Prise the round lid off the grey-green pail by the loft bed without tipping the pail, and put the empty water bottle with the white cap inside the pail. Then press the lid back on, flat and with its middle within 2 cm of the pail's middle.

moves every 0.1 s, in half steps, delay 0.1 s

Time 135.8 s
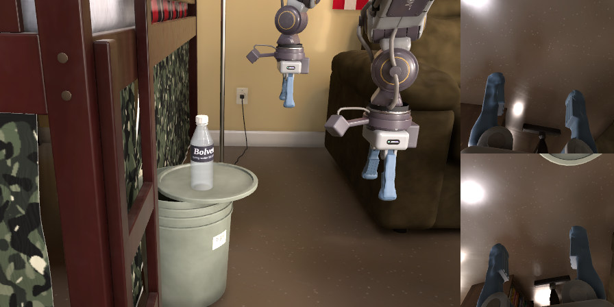C519 R535554505500600500499500600072e563445491 L561568411500600500499500600072e551480367

hold
B499497502
B498490507
B496479514
B494467522
B491457529
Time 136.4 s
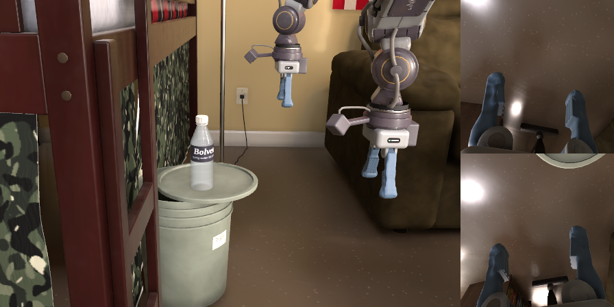C519 R533554508500600500496500600072e562445493 L562568414500600500497500600072e553480369

B490448535
B489441540
B489436543
B488433546
B488430547
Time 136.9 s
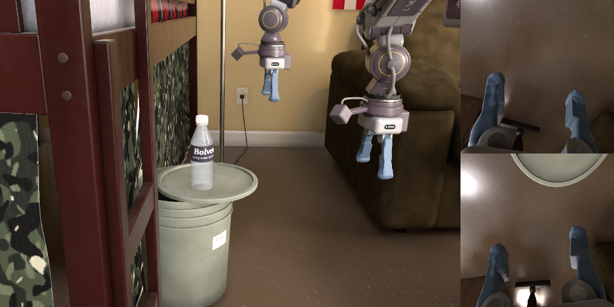C519 R525554524500600500483500599072e556445512 L567568435500600500483500599072e563480387

B488430547
B488432546
B488436544
B489441540
B491448535
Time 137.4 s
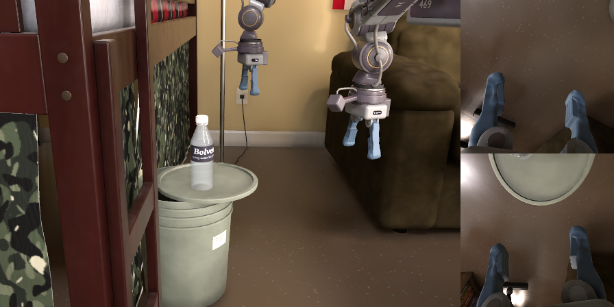C519 R512554543500600500466500594072e542445538 L568568463500600500466500594072e573480417

B492457529
B494467523
B495477516
B497488509
hold
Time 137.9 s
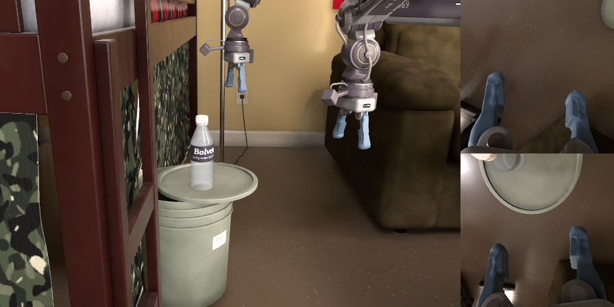C519 R504554550500600500459500591072e536445548 L566568475500600500459500591072e575480429

hold
hold
hold
hold
hold
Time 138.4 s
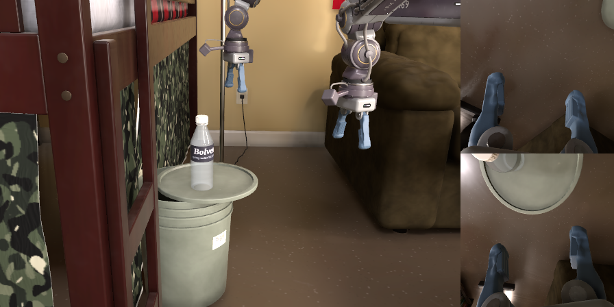C519 R505554549500600500459500591072e536445547 L567568474500600500459500591072e575480429

hold
R495502495499504504500 L491494508509498506500
R490502490499508506500 L483486516519494514500
R486506482498512511500 L472476522529492521500
R481506475496514513480 L465470528536490525500
R478508472497516515500 L456464535538490529500
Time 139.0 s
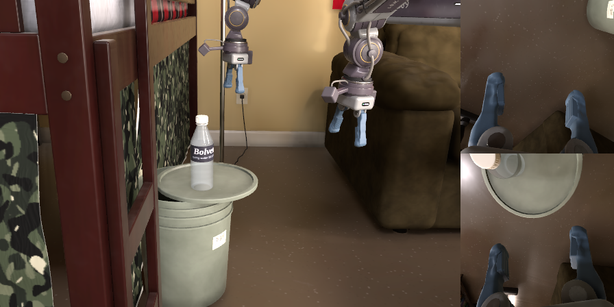C519 R503554547496600499464499593071e535445547 L563565477492599512457486589072e577480423

R473508469497516515500 L449458541541490531500
R471510465497518515500 L444452544541488532500
R468510462495516515500 L442450544541488531462
R465512458495518515500 L442448546543488530500
R465512458495516515500 L442448546543490530500e523528463
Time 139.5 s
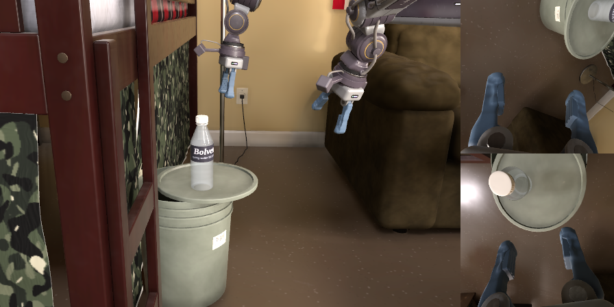C519 R498556541487599498473498596052e535447545 L554557484472590534456457579071e580480416

R465512458497516515500 L440448547543490532500e524538467
R467510460497516515500 L440446545541490532500
R470510463497518515500 L440446545541488532500
R473508467495518515500 L442446544543488532500
R476508472495518515500 L442446544543488532500
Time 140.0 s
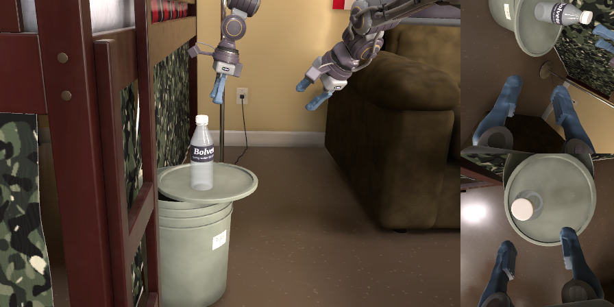C519 R491558533477597498485499599052e533451542 L542547494453570554464429560034e584486410

R479506476497516515500 L442446544543488530500
R484504481497514515500 L442446544541490531500
R487504484498512513500 L443446542541490532500
R492502491 L445448542541490532500
R495502495499506504500 L449450539543488532500
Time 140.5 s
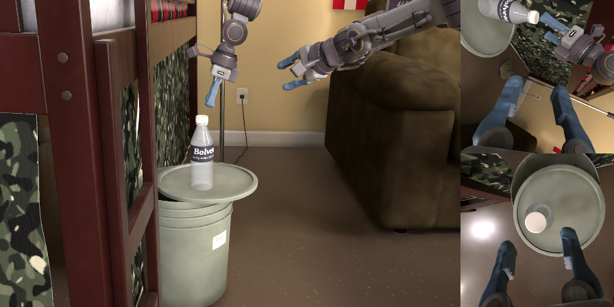C519 R487559529467594499495500600052e532453539 L531536502437542565477409535034e585494411

L454454536543488532500
L461458530543488532500e512568540
L470466522538490529500
L477474517532492526500
L486484509522494518500
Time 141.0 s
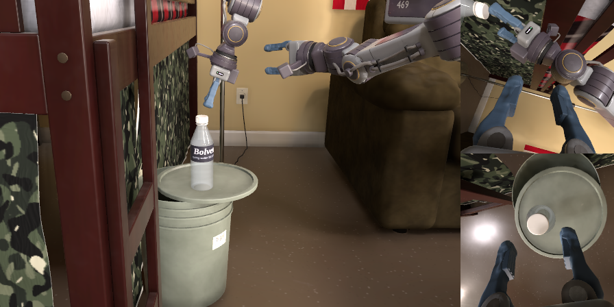C519 R487560529466594499497500600052e532453538 L522528508427509567494400508034e586505417

hold
hold
L500500502
hold
hold
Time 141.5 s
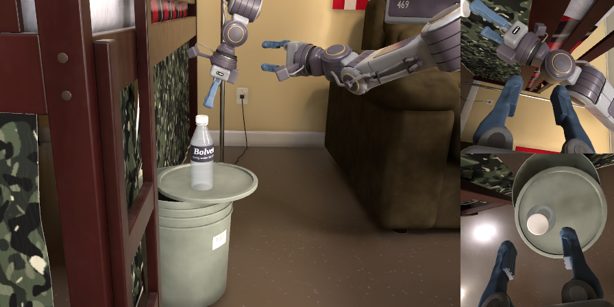C519 R487560528466594499497500600052e532453538 L521526509425500566500400500034e587510421

hold
hold
R492518502
R482536504
R474558503
R470568502
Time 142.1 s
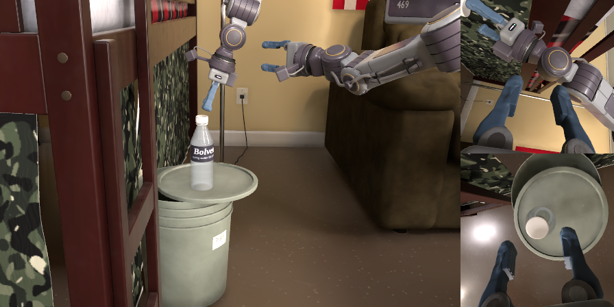C519 R486563529466594499497500600052e531455538 L521526510425500566500400500034e587510421

R474566501
R480556502500498502500
R488536502
R494518501
hold
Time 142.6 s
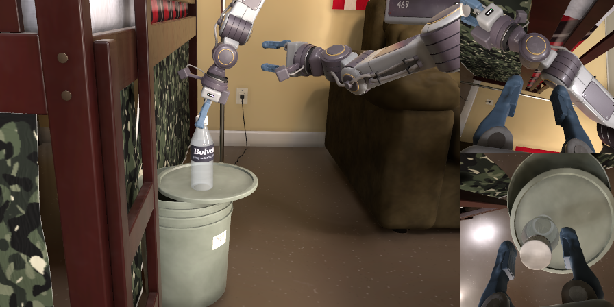C519 R481574529466594499496500600052e529468537 L521526510425500566500400500034e587510421

R500500498500500500474
R500500500
hold
hold
hold
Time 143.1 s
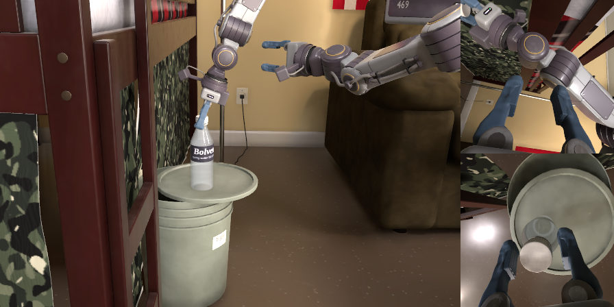C519 R481574529466594499496500600043e529468537 L521526510425500566500400500034e587510421

hold
hold
hold
R498498500
R495484507
R487470517
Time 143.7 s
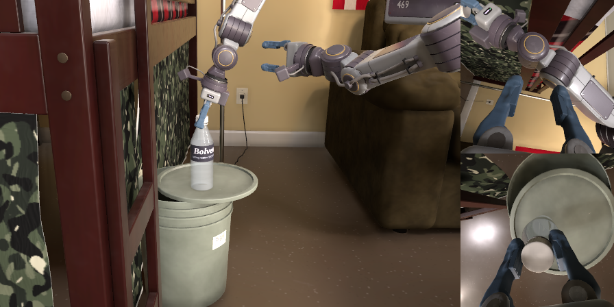C519 R481574529466594499496500600028e529468537 L521526509425500566500400500034e587510421

R469466541
R456474564
R451486571
R456494564
R472498542
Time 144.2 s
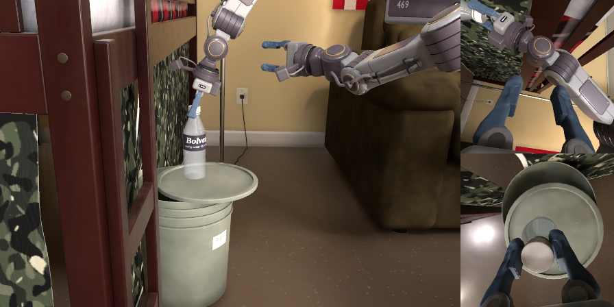C519 R475569538466594499497500600028e528466542 L521526510425500566500400500034e587510421

hold
hold
R498500502
hold
hold
hold
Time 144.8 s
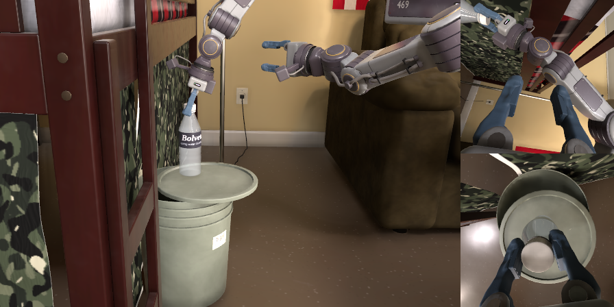C519 R472569542466594499496500600028e528468545 L521526510425500566500400500034e587510421

hold
L500504500
Re500500502 L500506500e500508500
L500512500e500512500
L500514500e500516500
R500498500e502500502 L500518500e500518500
Re502502502 L500520500e500522500
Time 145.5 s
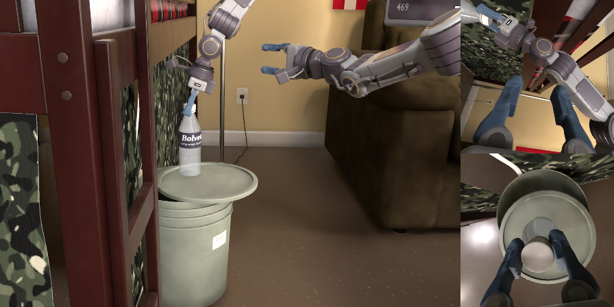C519 R472569542466594499496500600028e528468545 L521528510425500566500400500034e587511421

Re504502501 L500524500e500526500
Re504504501 L500528500e500528500
Re507504503 L500530500e500530500
Re507504503 L500534500e500534500
Re509506502 L500536500e500538500
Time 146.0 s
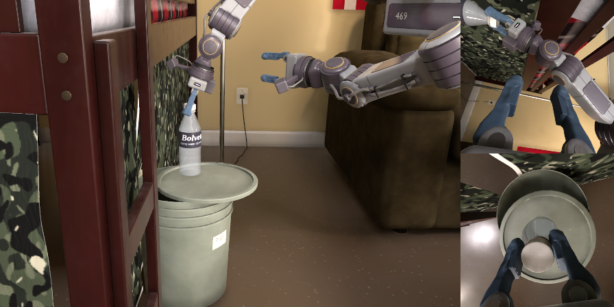C519 R472569542466594499496500600028e529469545 L521534509425500566500400500034e588517421

Re509508504 L500540500e500542500
Re511508504 L500544500e500544500
Re513510504 L500546500e500546500
Re513510504 L500548500e500548500
Re515512503 L500550500e500550500
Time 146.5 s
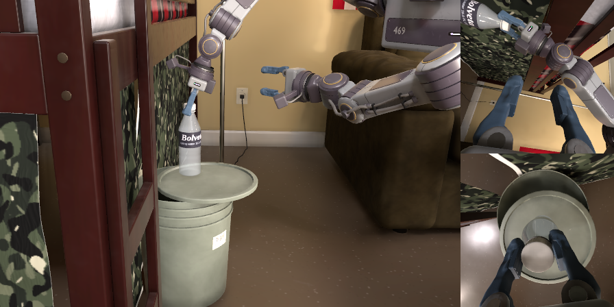C519 R472569542466594499496500600028e531470546 L521542510425500566500400500034e588524421

Re515514503 L500552500e500552500
Re517514503 L500556500e500554500
Re519516504 L500558500e500556500
Re519518504 L500560500e500558500
Re521520504 L500560500e500560500
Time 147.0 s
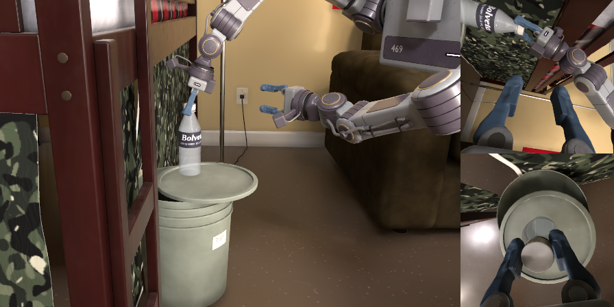C519 R472569542466594499496500600028e534473546 L521552509425500566500400500034e588534421

Re521520504 L500562500e500560500
Re521522502 L500562500e500560502
Re521522502 L500564500e500560502
Re521524502 L500562500e500560502
Re523526502 L500560500e500558502
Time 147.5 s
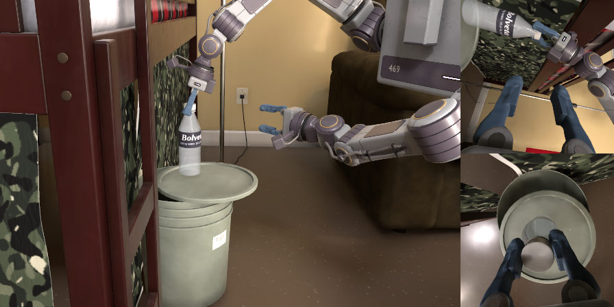C519 R472569542466594499496500600028e538477547 L521565509425500566500400500034e588546421

Re523526502 L500558500e500558500
Re523528502 L500558500e500558500
Re523530502 L500558500e500558500
R500500500e523530502 L500558500e500558500
Re523532502 L500556500e500558500
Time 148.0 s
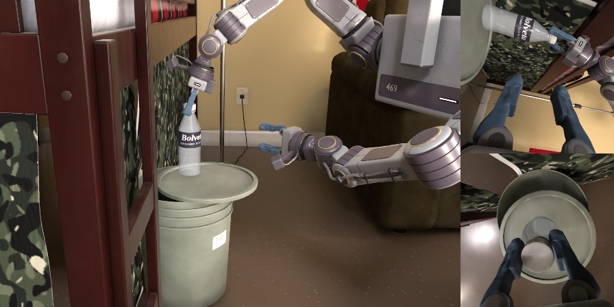C519 R472569542466594499496500600028e542482548 L521576510425500566500400500034e588558421

Re523532502 L500556500e500558500
Re522534500 L498556500e500558500
Re522536500 L500558500e500558500
Re522538500 L500558500e500558500
Re520540500 L500560500e500558500
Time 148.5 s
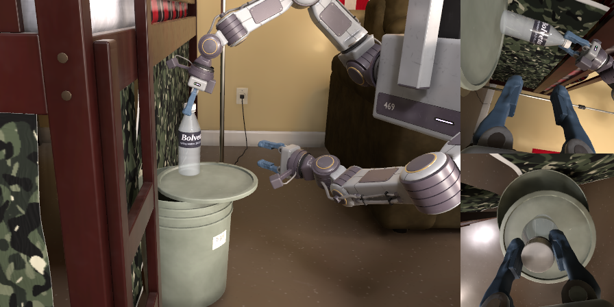C519 R472569542466594499496500600028e547488548 L521587510425500566500400500034e588569421

Re520540500 L500558500e500558500
Re520540498 L500558500e500558500
Re518542498 L500556500e500556500
Re518542498 L500556500e500556500
Re516542499 L500552500e500554498
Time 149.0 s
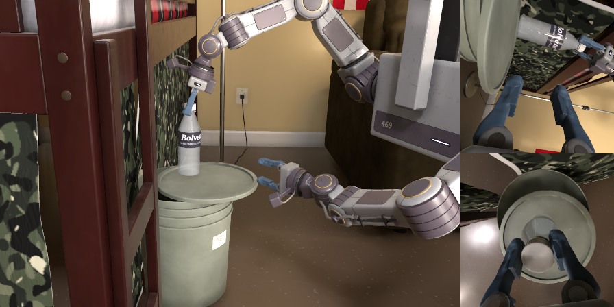C519 R472569542466594499496500600028e551496548 L521599510425500566500400500034e588580421

Re516544497 L500550500e500554498
Re516546497 L500548500e497552496
Re514544497 L500546500e497550496
R500502500e512540498 L500542500e500546498
Re510536498 L500538500e500542498
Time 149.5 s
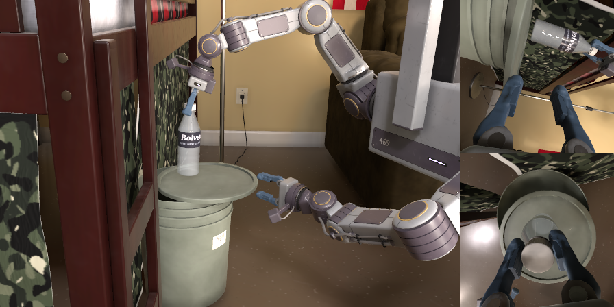C519 R472569542466594499496500600028e554505547 L521608510425500566500400500034e587591421

Re508532498 L500536500e500538500
Re506530499 L500534500e500534500
Re505526497 L500530500e500530500
Re504522497 L500528500e500526500
Re504520497 L500524500e500522500
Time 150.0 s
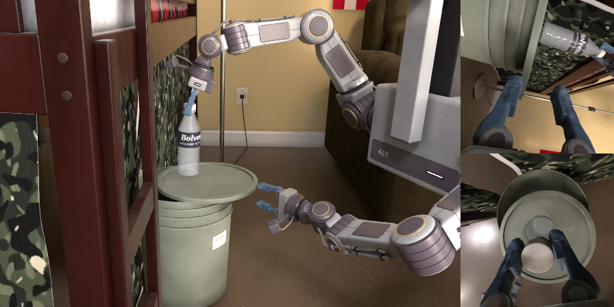C519 R472569542466594499496500600028e555511547 L521615510425500566500400500034e587598421

L500520500e500520500
L500516500e500516500
L500512500e500512500
L500510500
hold
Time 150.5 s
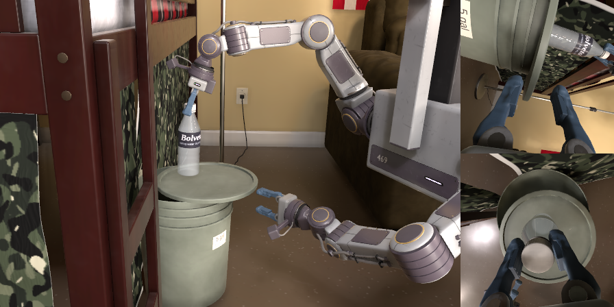C519 R472569542466594499496500600028e556515546 L521618509425500566500400500034e587602421

hold
hold
hold
L486500513
L473502526
L452502546
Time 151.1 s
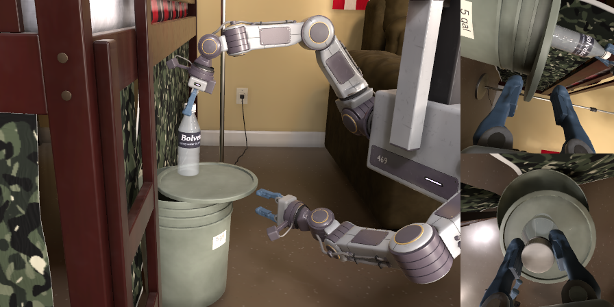C519 R472569542466594499496500600028e556515546 L521619510425500566500400500034e587602421

L439502559
L431500565
L435500560
L445500550
L458500537
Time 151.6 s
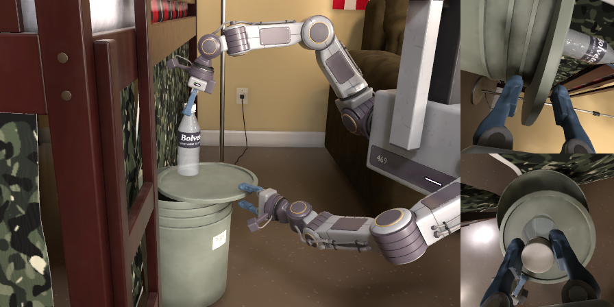C519 R472569542466594499496500600028e556515546 L509619521425500567500400500034e583602436

L474500522
hold
hold
L500500500500500500466
hold
hold
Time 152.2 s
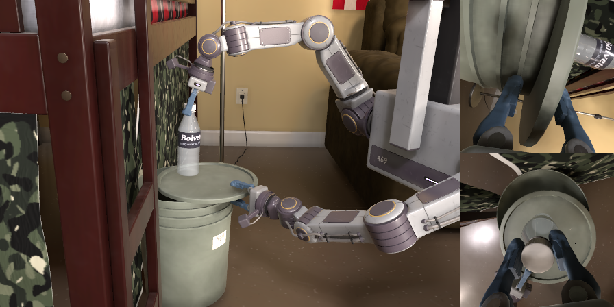C519 R472569542466594499496500600028e556515546 L504619525425500566500400500034e582601444

hold
hold
hold
hold
hold
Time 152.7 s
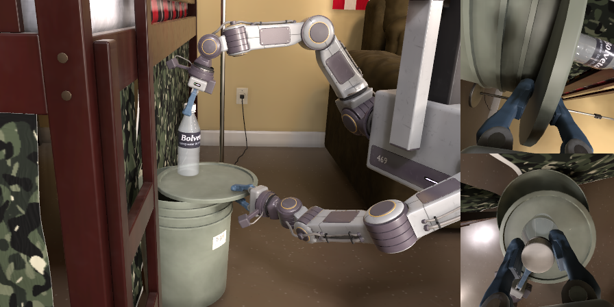C519 R472569542466594499496500600028e556515546 L504619525425500566500400500006e582601444

hold
hold
R500498500 L500500500
R502484500 L500490500502500502500
R502466500 L500478500505500505500
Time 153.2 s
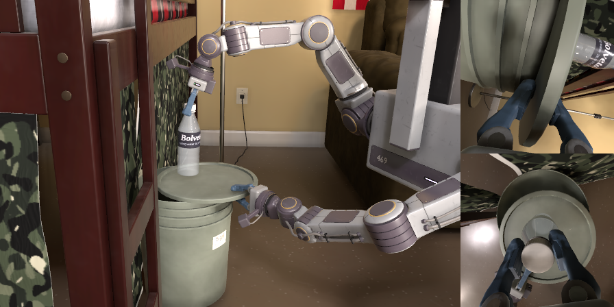C519 R472569542466594499496500600028e556515546 L504619525425500566500400500005e582601444

R500448500 L500462500508500509500
R500442500 L500454500508500511500
R498446500 L500454500508500511500
R500456500 L500460500508500511500
R500472500 L500474500
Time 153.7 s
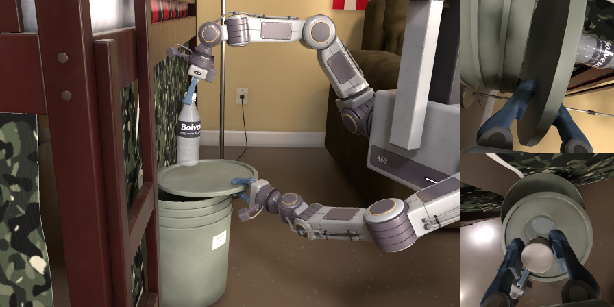C519 R472560542466594499496500600028e557514546 L505613525425494566504400496005e581600443

L500486500505500505500
L500494500
hold
hold
L513500481e505510474
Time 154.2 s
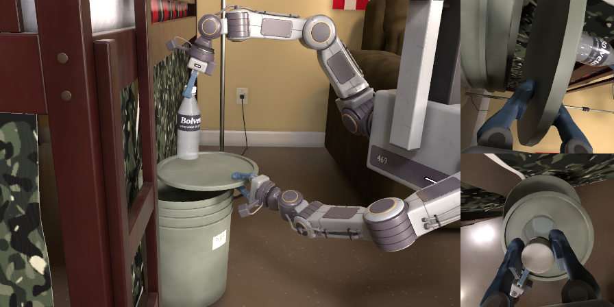C519 R472557542466594499496500600028e557514545 L505610525426490566507400493005e581599443

L527500460
L545500430
L559500407
L569500388
R496500499 L575498379502500502500e549496370
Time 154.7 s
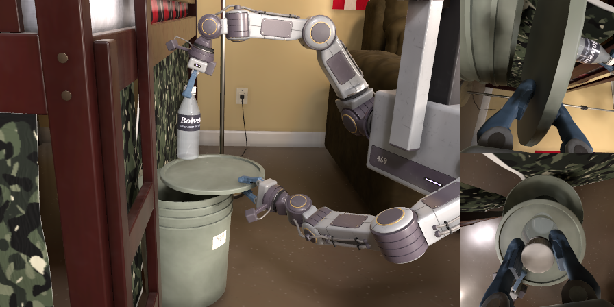C519 R472557542466594499496500600028e557515545 L511610514425490566507400494005e584600426

R477508498 L579498376e561492369
R457522499 L581500374e573490375
R445554499 L581500374
R445588499 L579498374
R459618498 L574498383
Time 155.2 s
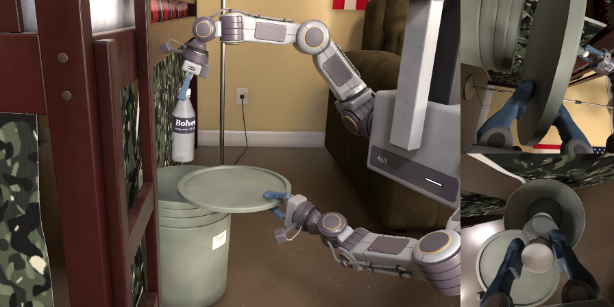C519 R467559542466594499496500600028e552518545 L526610493425490566507400493005e594598406

R476638501 L568498394
R490646500 L554498416
R498650500 L538498437
R500650500 L523498463
R500650500
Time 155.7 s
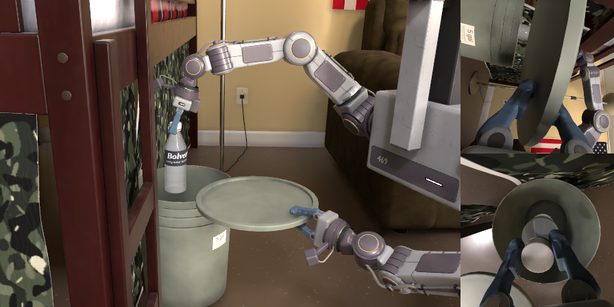C519 R462588542466594499496500600028e543526546 L539610472426490566508401493005e610592390

R500650500
R502650500
R502650502
R502650500
R502650500
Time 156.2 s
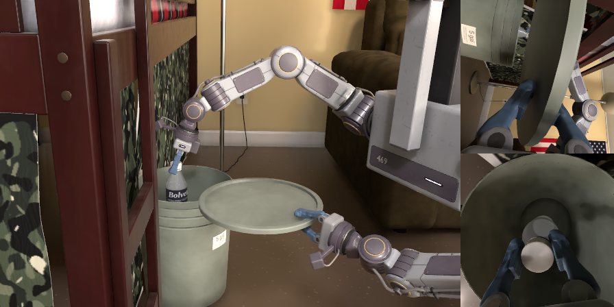C519 R461614542466594499497500600028e537535546 L540610471426490566508401493005e611592389

R502650500498502500500
R502650500
R502648500
R502636500
R502616502
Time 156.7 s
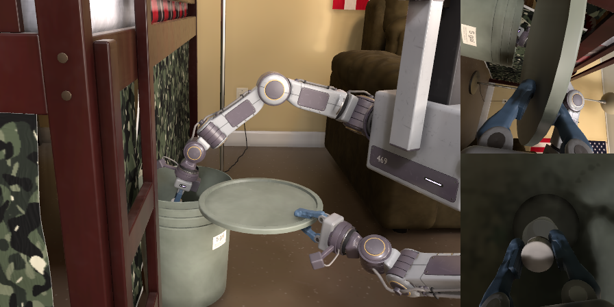C519 R461643542466594499497500600027e529553545 L540610471425490566508401493005e611592389

R502586500
R500560500
R500538500
R500524500
hold
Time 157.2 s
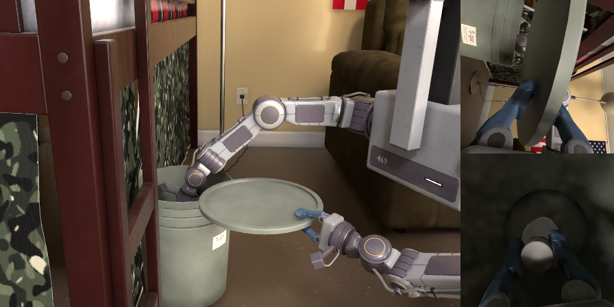C519 R462660542466594499497500600027e528568544 L540610471426490566508401493005e611592389

hold
hold
hold
R500502500500500500518
hold
hold
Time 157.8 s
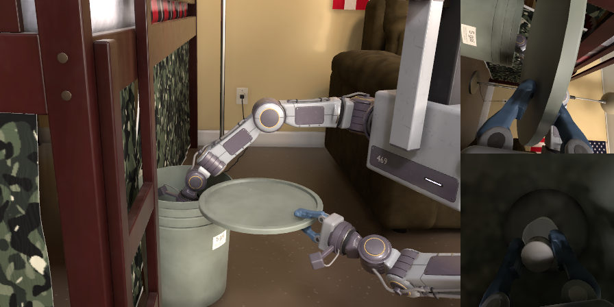C519 R462662542466594499497500600028e528570544 L540610471426490566508401493005e611592389

hold
hold
hold
R500486500500500500526
R500464500
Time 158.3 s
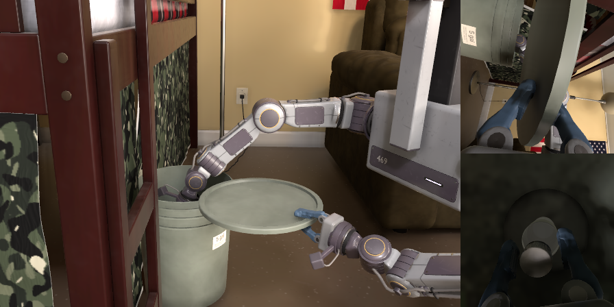C519 R462662542466594499497500600045e528570544 L540610471426490566508401493005e611592389

R498430500
R498400500
R498376500
R500362500
R500356502 L491500508
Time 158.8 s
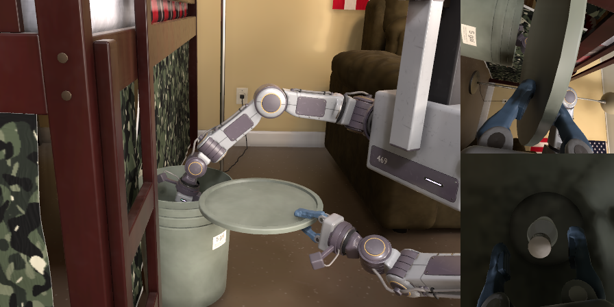C519 R462649542465594498497501600071e529558545 L540610471426490566508401493005e611592389

R502354500 L480500522
R506352501 L462500542
R511352502 L443498562e442524548
R519356502 L426498578
R529366502 L416498590
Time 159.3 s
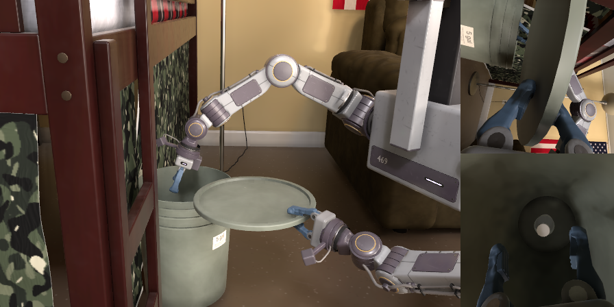C519 R462621542465594498497501600071e536537546 L535610476426490566508401493005e606594393

R535386501 L412498597
R533412500 L410498602
R525440501 L408498602500500502500
L408498602
R506484501 L408498600
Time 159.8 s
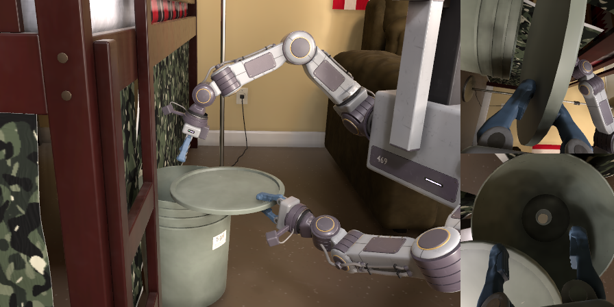C519 R468599542465594498497501600071e546524547 L518610494426489566508401493005e590597411

L410496600
L417498592
L428498580
L447508560500498498500
L468524535497498496500
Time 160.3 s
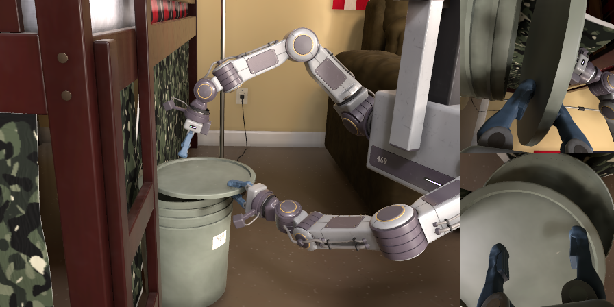C519 R469597542466594499497500600071e547523547 L499610514426489566509401493005e580598439

L485536515494498493500
L496544503492500491500
L500540500492500491500
L500534498492500491500
L498524500494500493500
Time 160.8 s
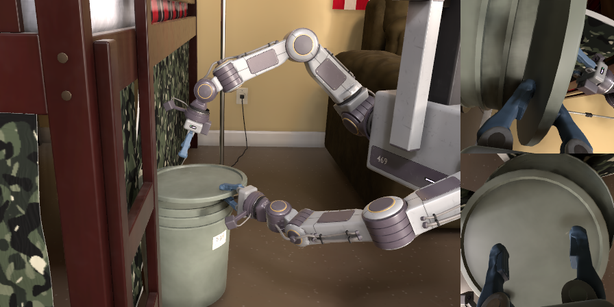C519 R469597542466594499497501600071e547523547 L497617517425495566504400497005e581599444

L498516500495500495500
hold
L500504500
L500502500498500498500
hold
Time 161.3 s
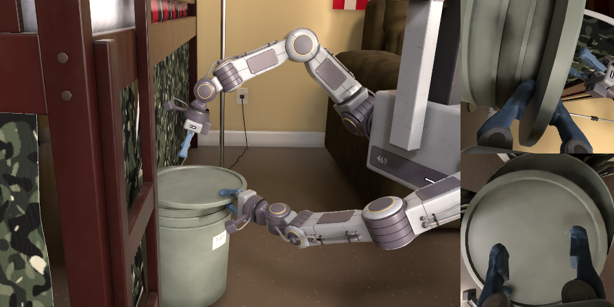C519 R469597542466594499497501600071e547523547 L496619517425499566501400499005e581599444

hold
hold
L500500500500500500520
hold
hold
hold
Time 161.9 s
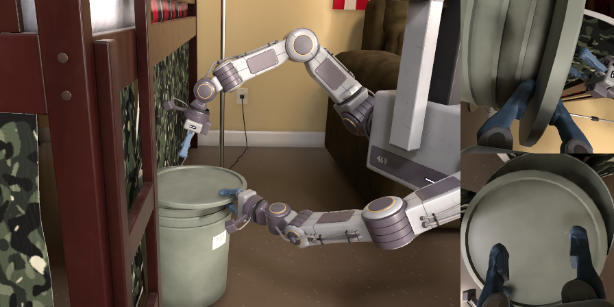C519 R469597542466594499497501600071e547523547 L496619517425499566501400500007e581599444

L500500500
hold
hold
hold
L516500487e505506473
L542500465e510508429
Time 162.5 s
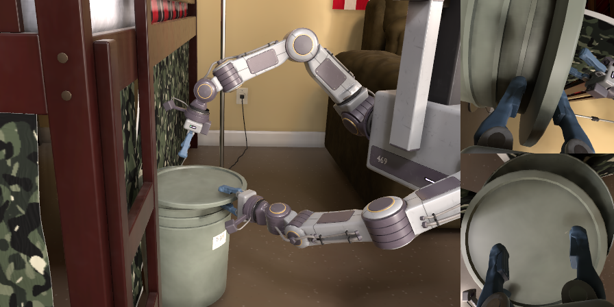C519 R469597542466594499497501600071e547523547 L497619517425499566501400500026e581599443

L561500447e517508401
L564500442500500498500e519504402
L550488453
L530470476
L507462496
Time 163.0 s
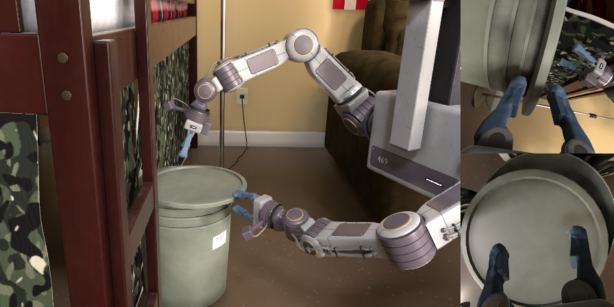C519 R469597542466594498497501600071e547523547 L507618508425500566500400500026e583599427

L490470510
R500508500 L477484519
R500522500 L467494529
R500540500 L462498534
R500556502 L457498539
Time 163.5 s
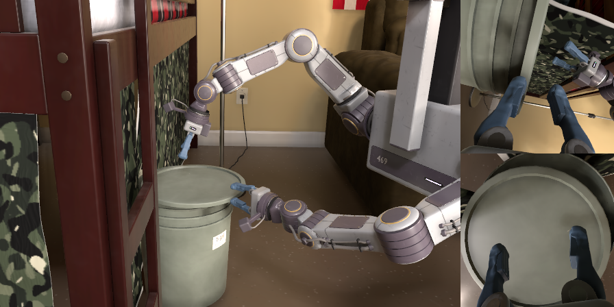C519 R469600542466594499497501600071e546524547 L503614512425500566500400500026e581597431

R500566502 L460500537
R500574500 L465500529
R500570500 L478502521500500498500
R500560500
R500548500 L495500505
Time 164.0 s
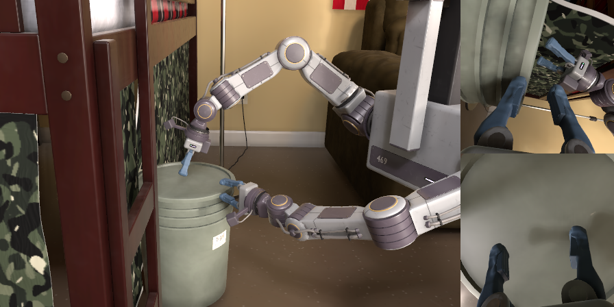C519 R469612542466594499497500600071e542528547 L497614517425500566500400500026e580597439

R500538500
R500532500
R500526500
R500520500
R502520500
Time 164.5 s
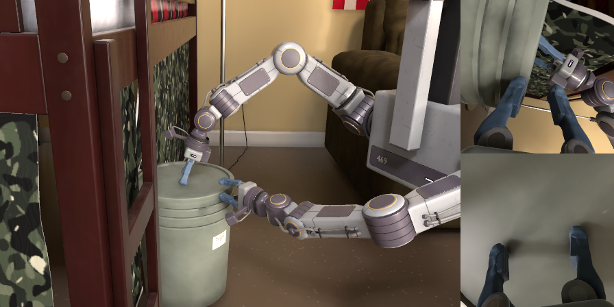C519 R469618542465594499497500600072e539531547 L497614518425500566500400500026e580596441

hold
hold
hold
hold
R504496499 L514498487500500500540
R506470501 L529494474500500500540
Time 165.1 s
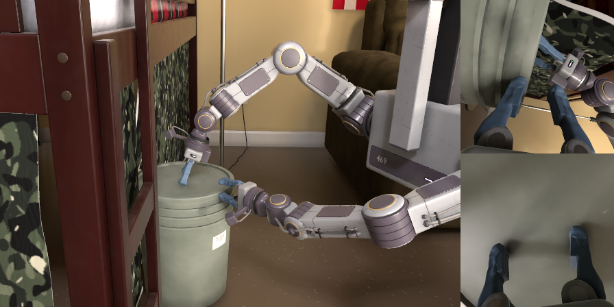C519 R469618542465594499497500600072e540531547 L497614518425500566499400500026e580596440

R516434499 L552490455500500500540
R526398499 L568486441500500500540
R539384500 L574486434500500500537e528496396
R549386502 L572484434e533496401
R551404502 L564486444500500500500
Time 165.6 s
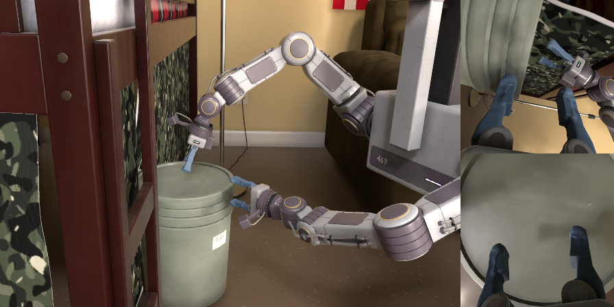C519 R472606542466594498497501600071e546524548 L506612509425501566499400500052e582596426

R549426502 L552490457
R533454502 L533494473
hold
hold
hold
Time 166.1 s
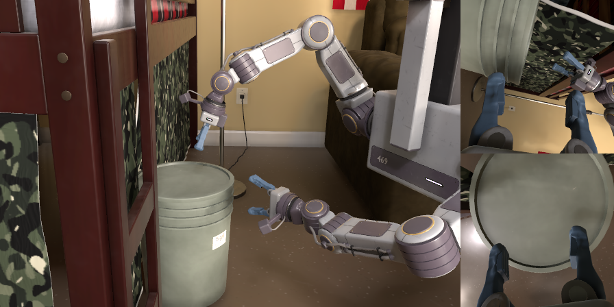C519 R480592542466594498497501600071e556515549 L515610501425501566499400500072e586595415

hold
R502500500
hold
hold
hold
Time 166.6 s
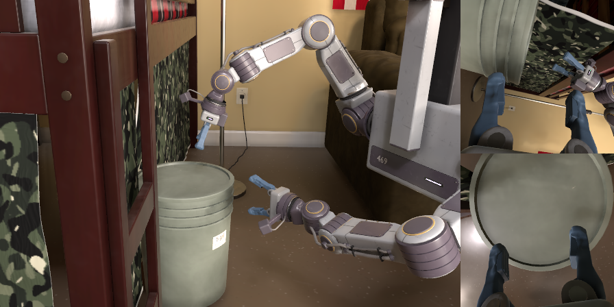C519 R480591542466594499497501600071e557515549 L515610501425501566499400500072e587595414

hold
hold
hold
hold
hold
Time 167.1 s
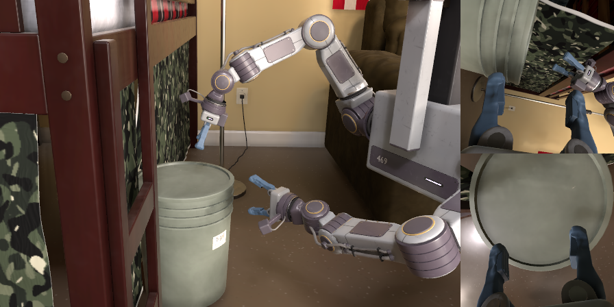C519 R480591542466594499497501600071e557515549 L515610501425500566499400500072e587595414

hold
hold
hold
hold
hold
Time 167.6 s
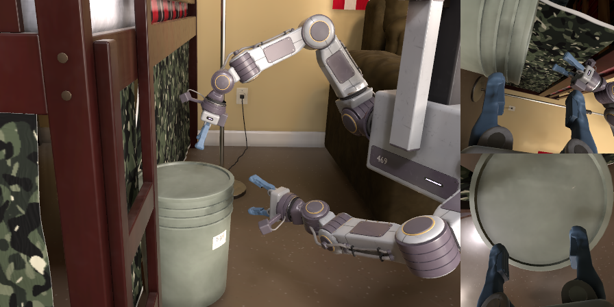C519 R480591542466594499497501600071e557515549 L515610501425500566499400500072e586595414

done
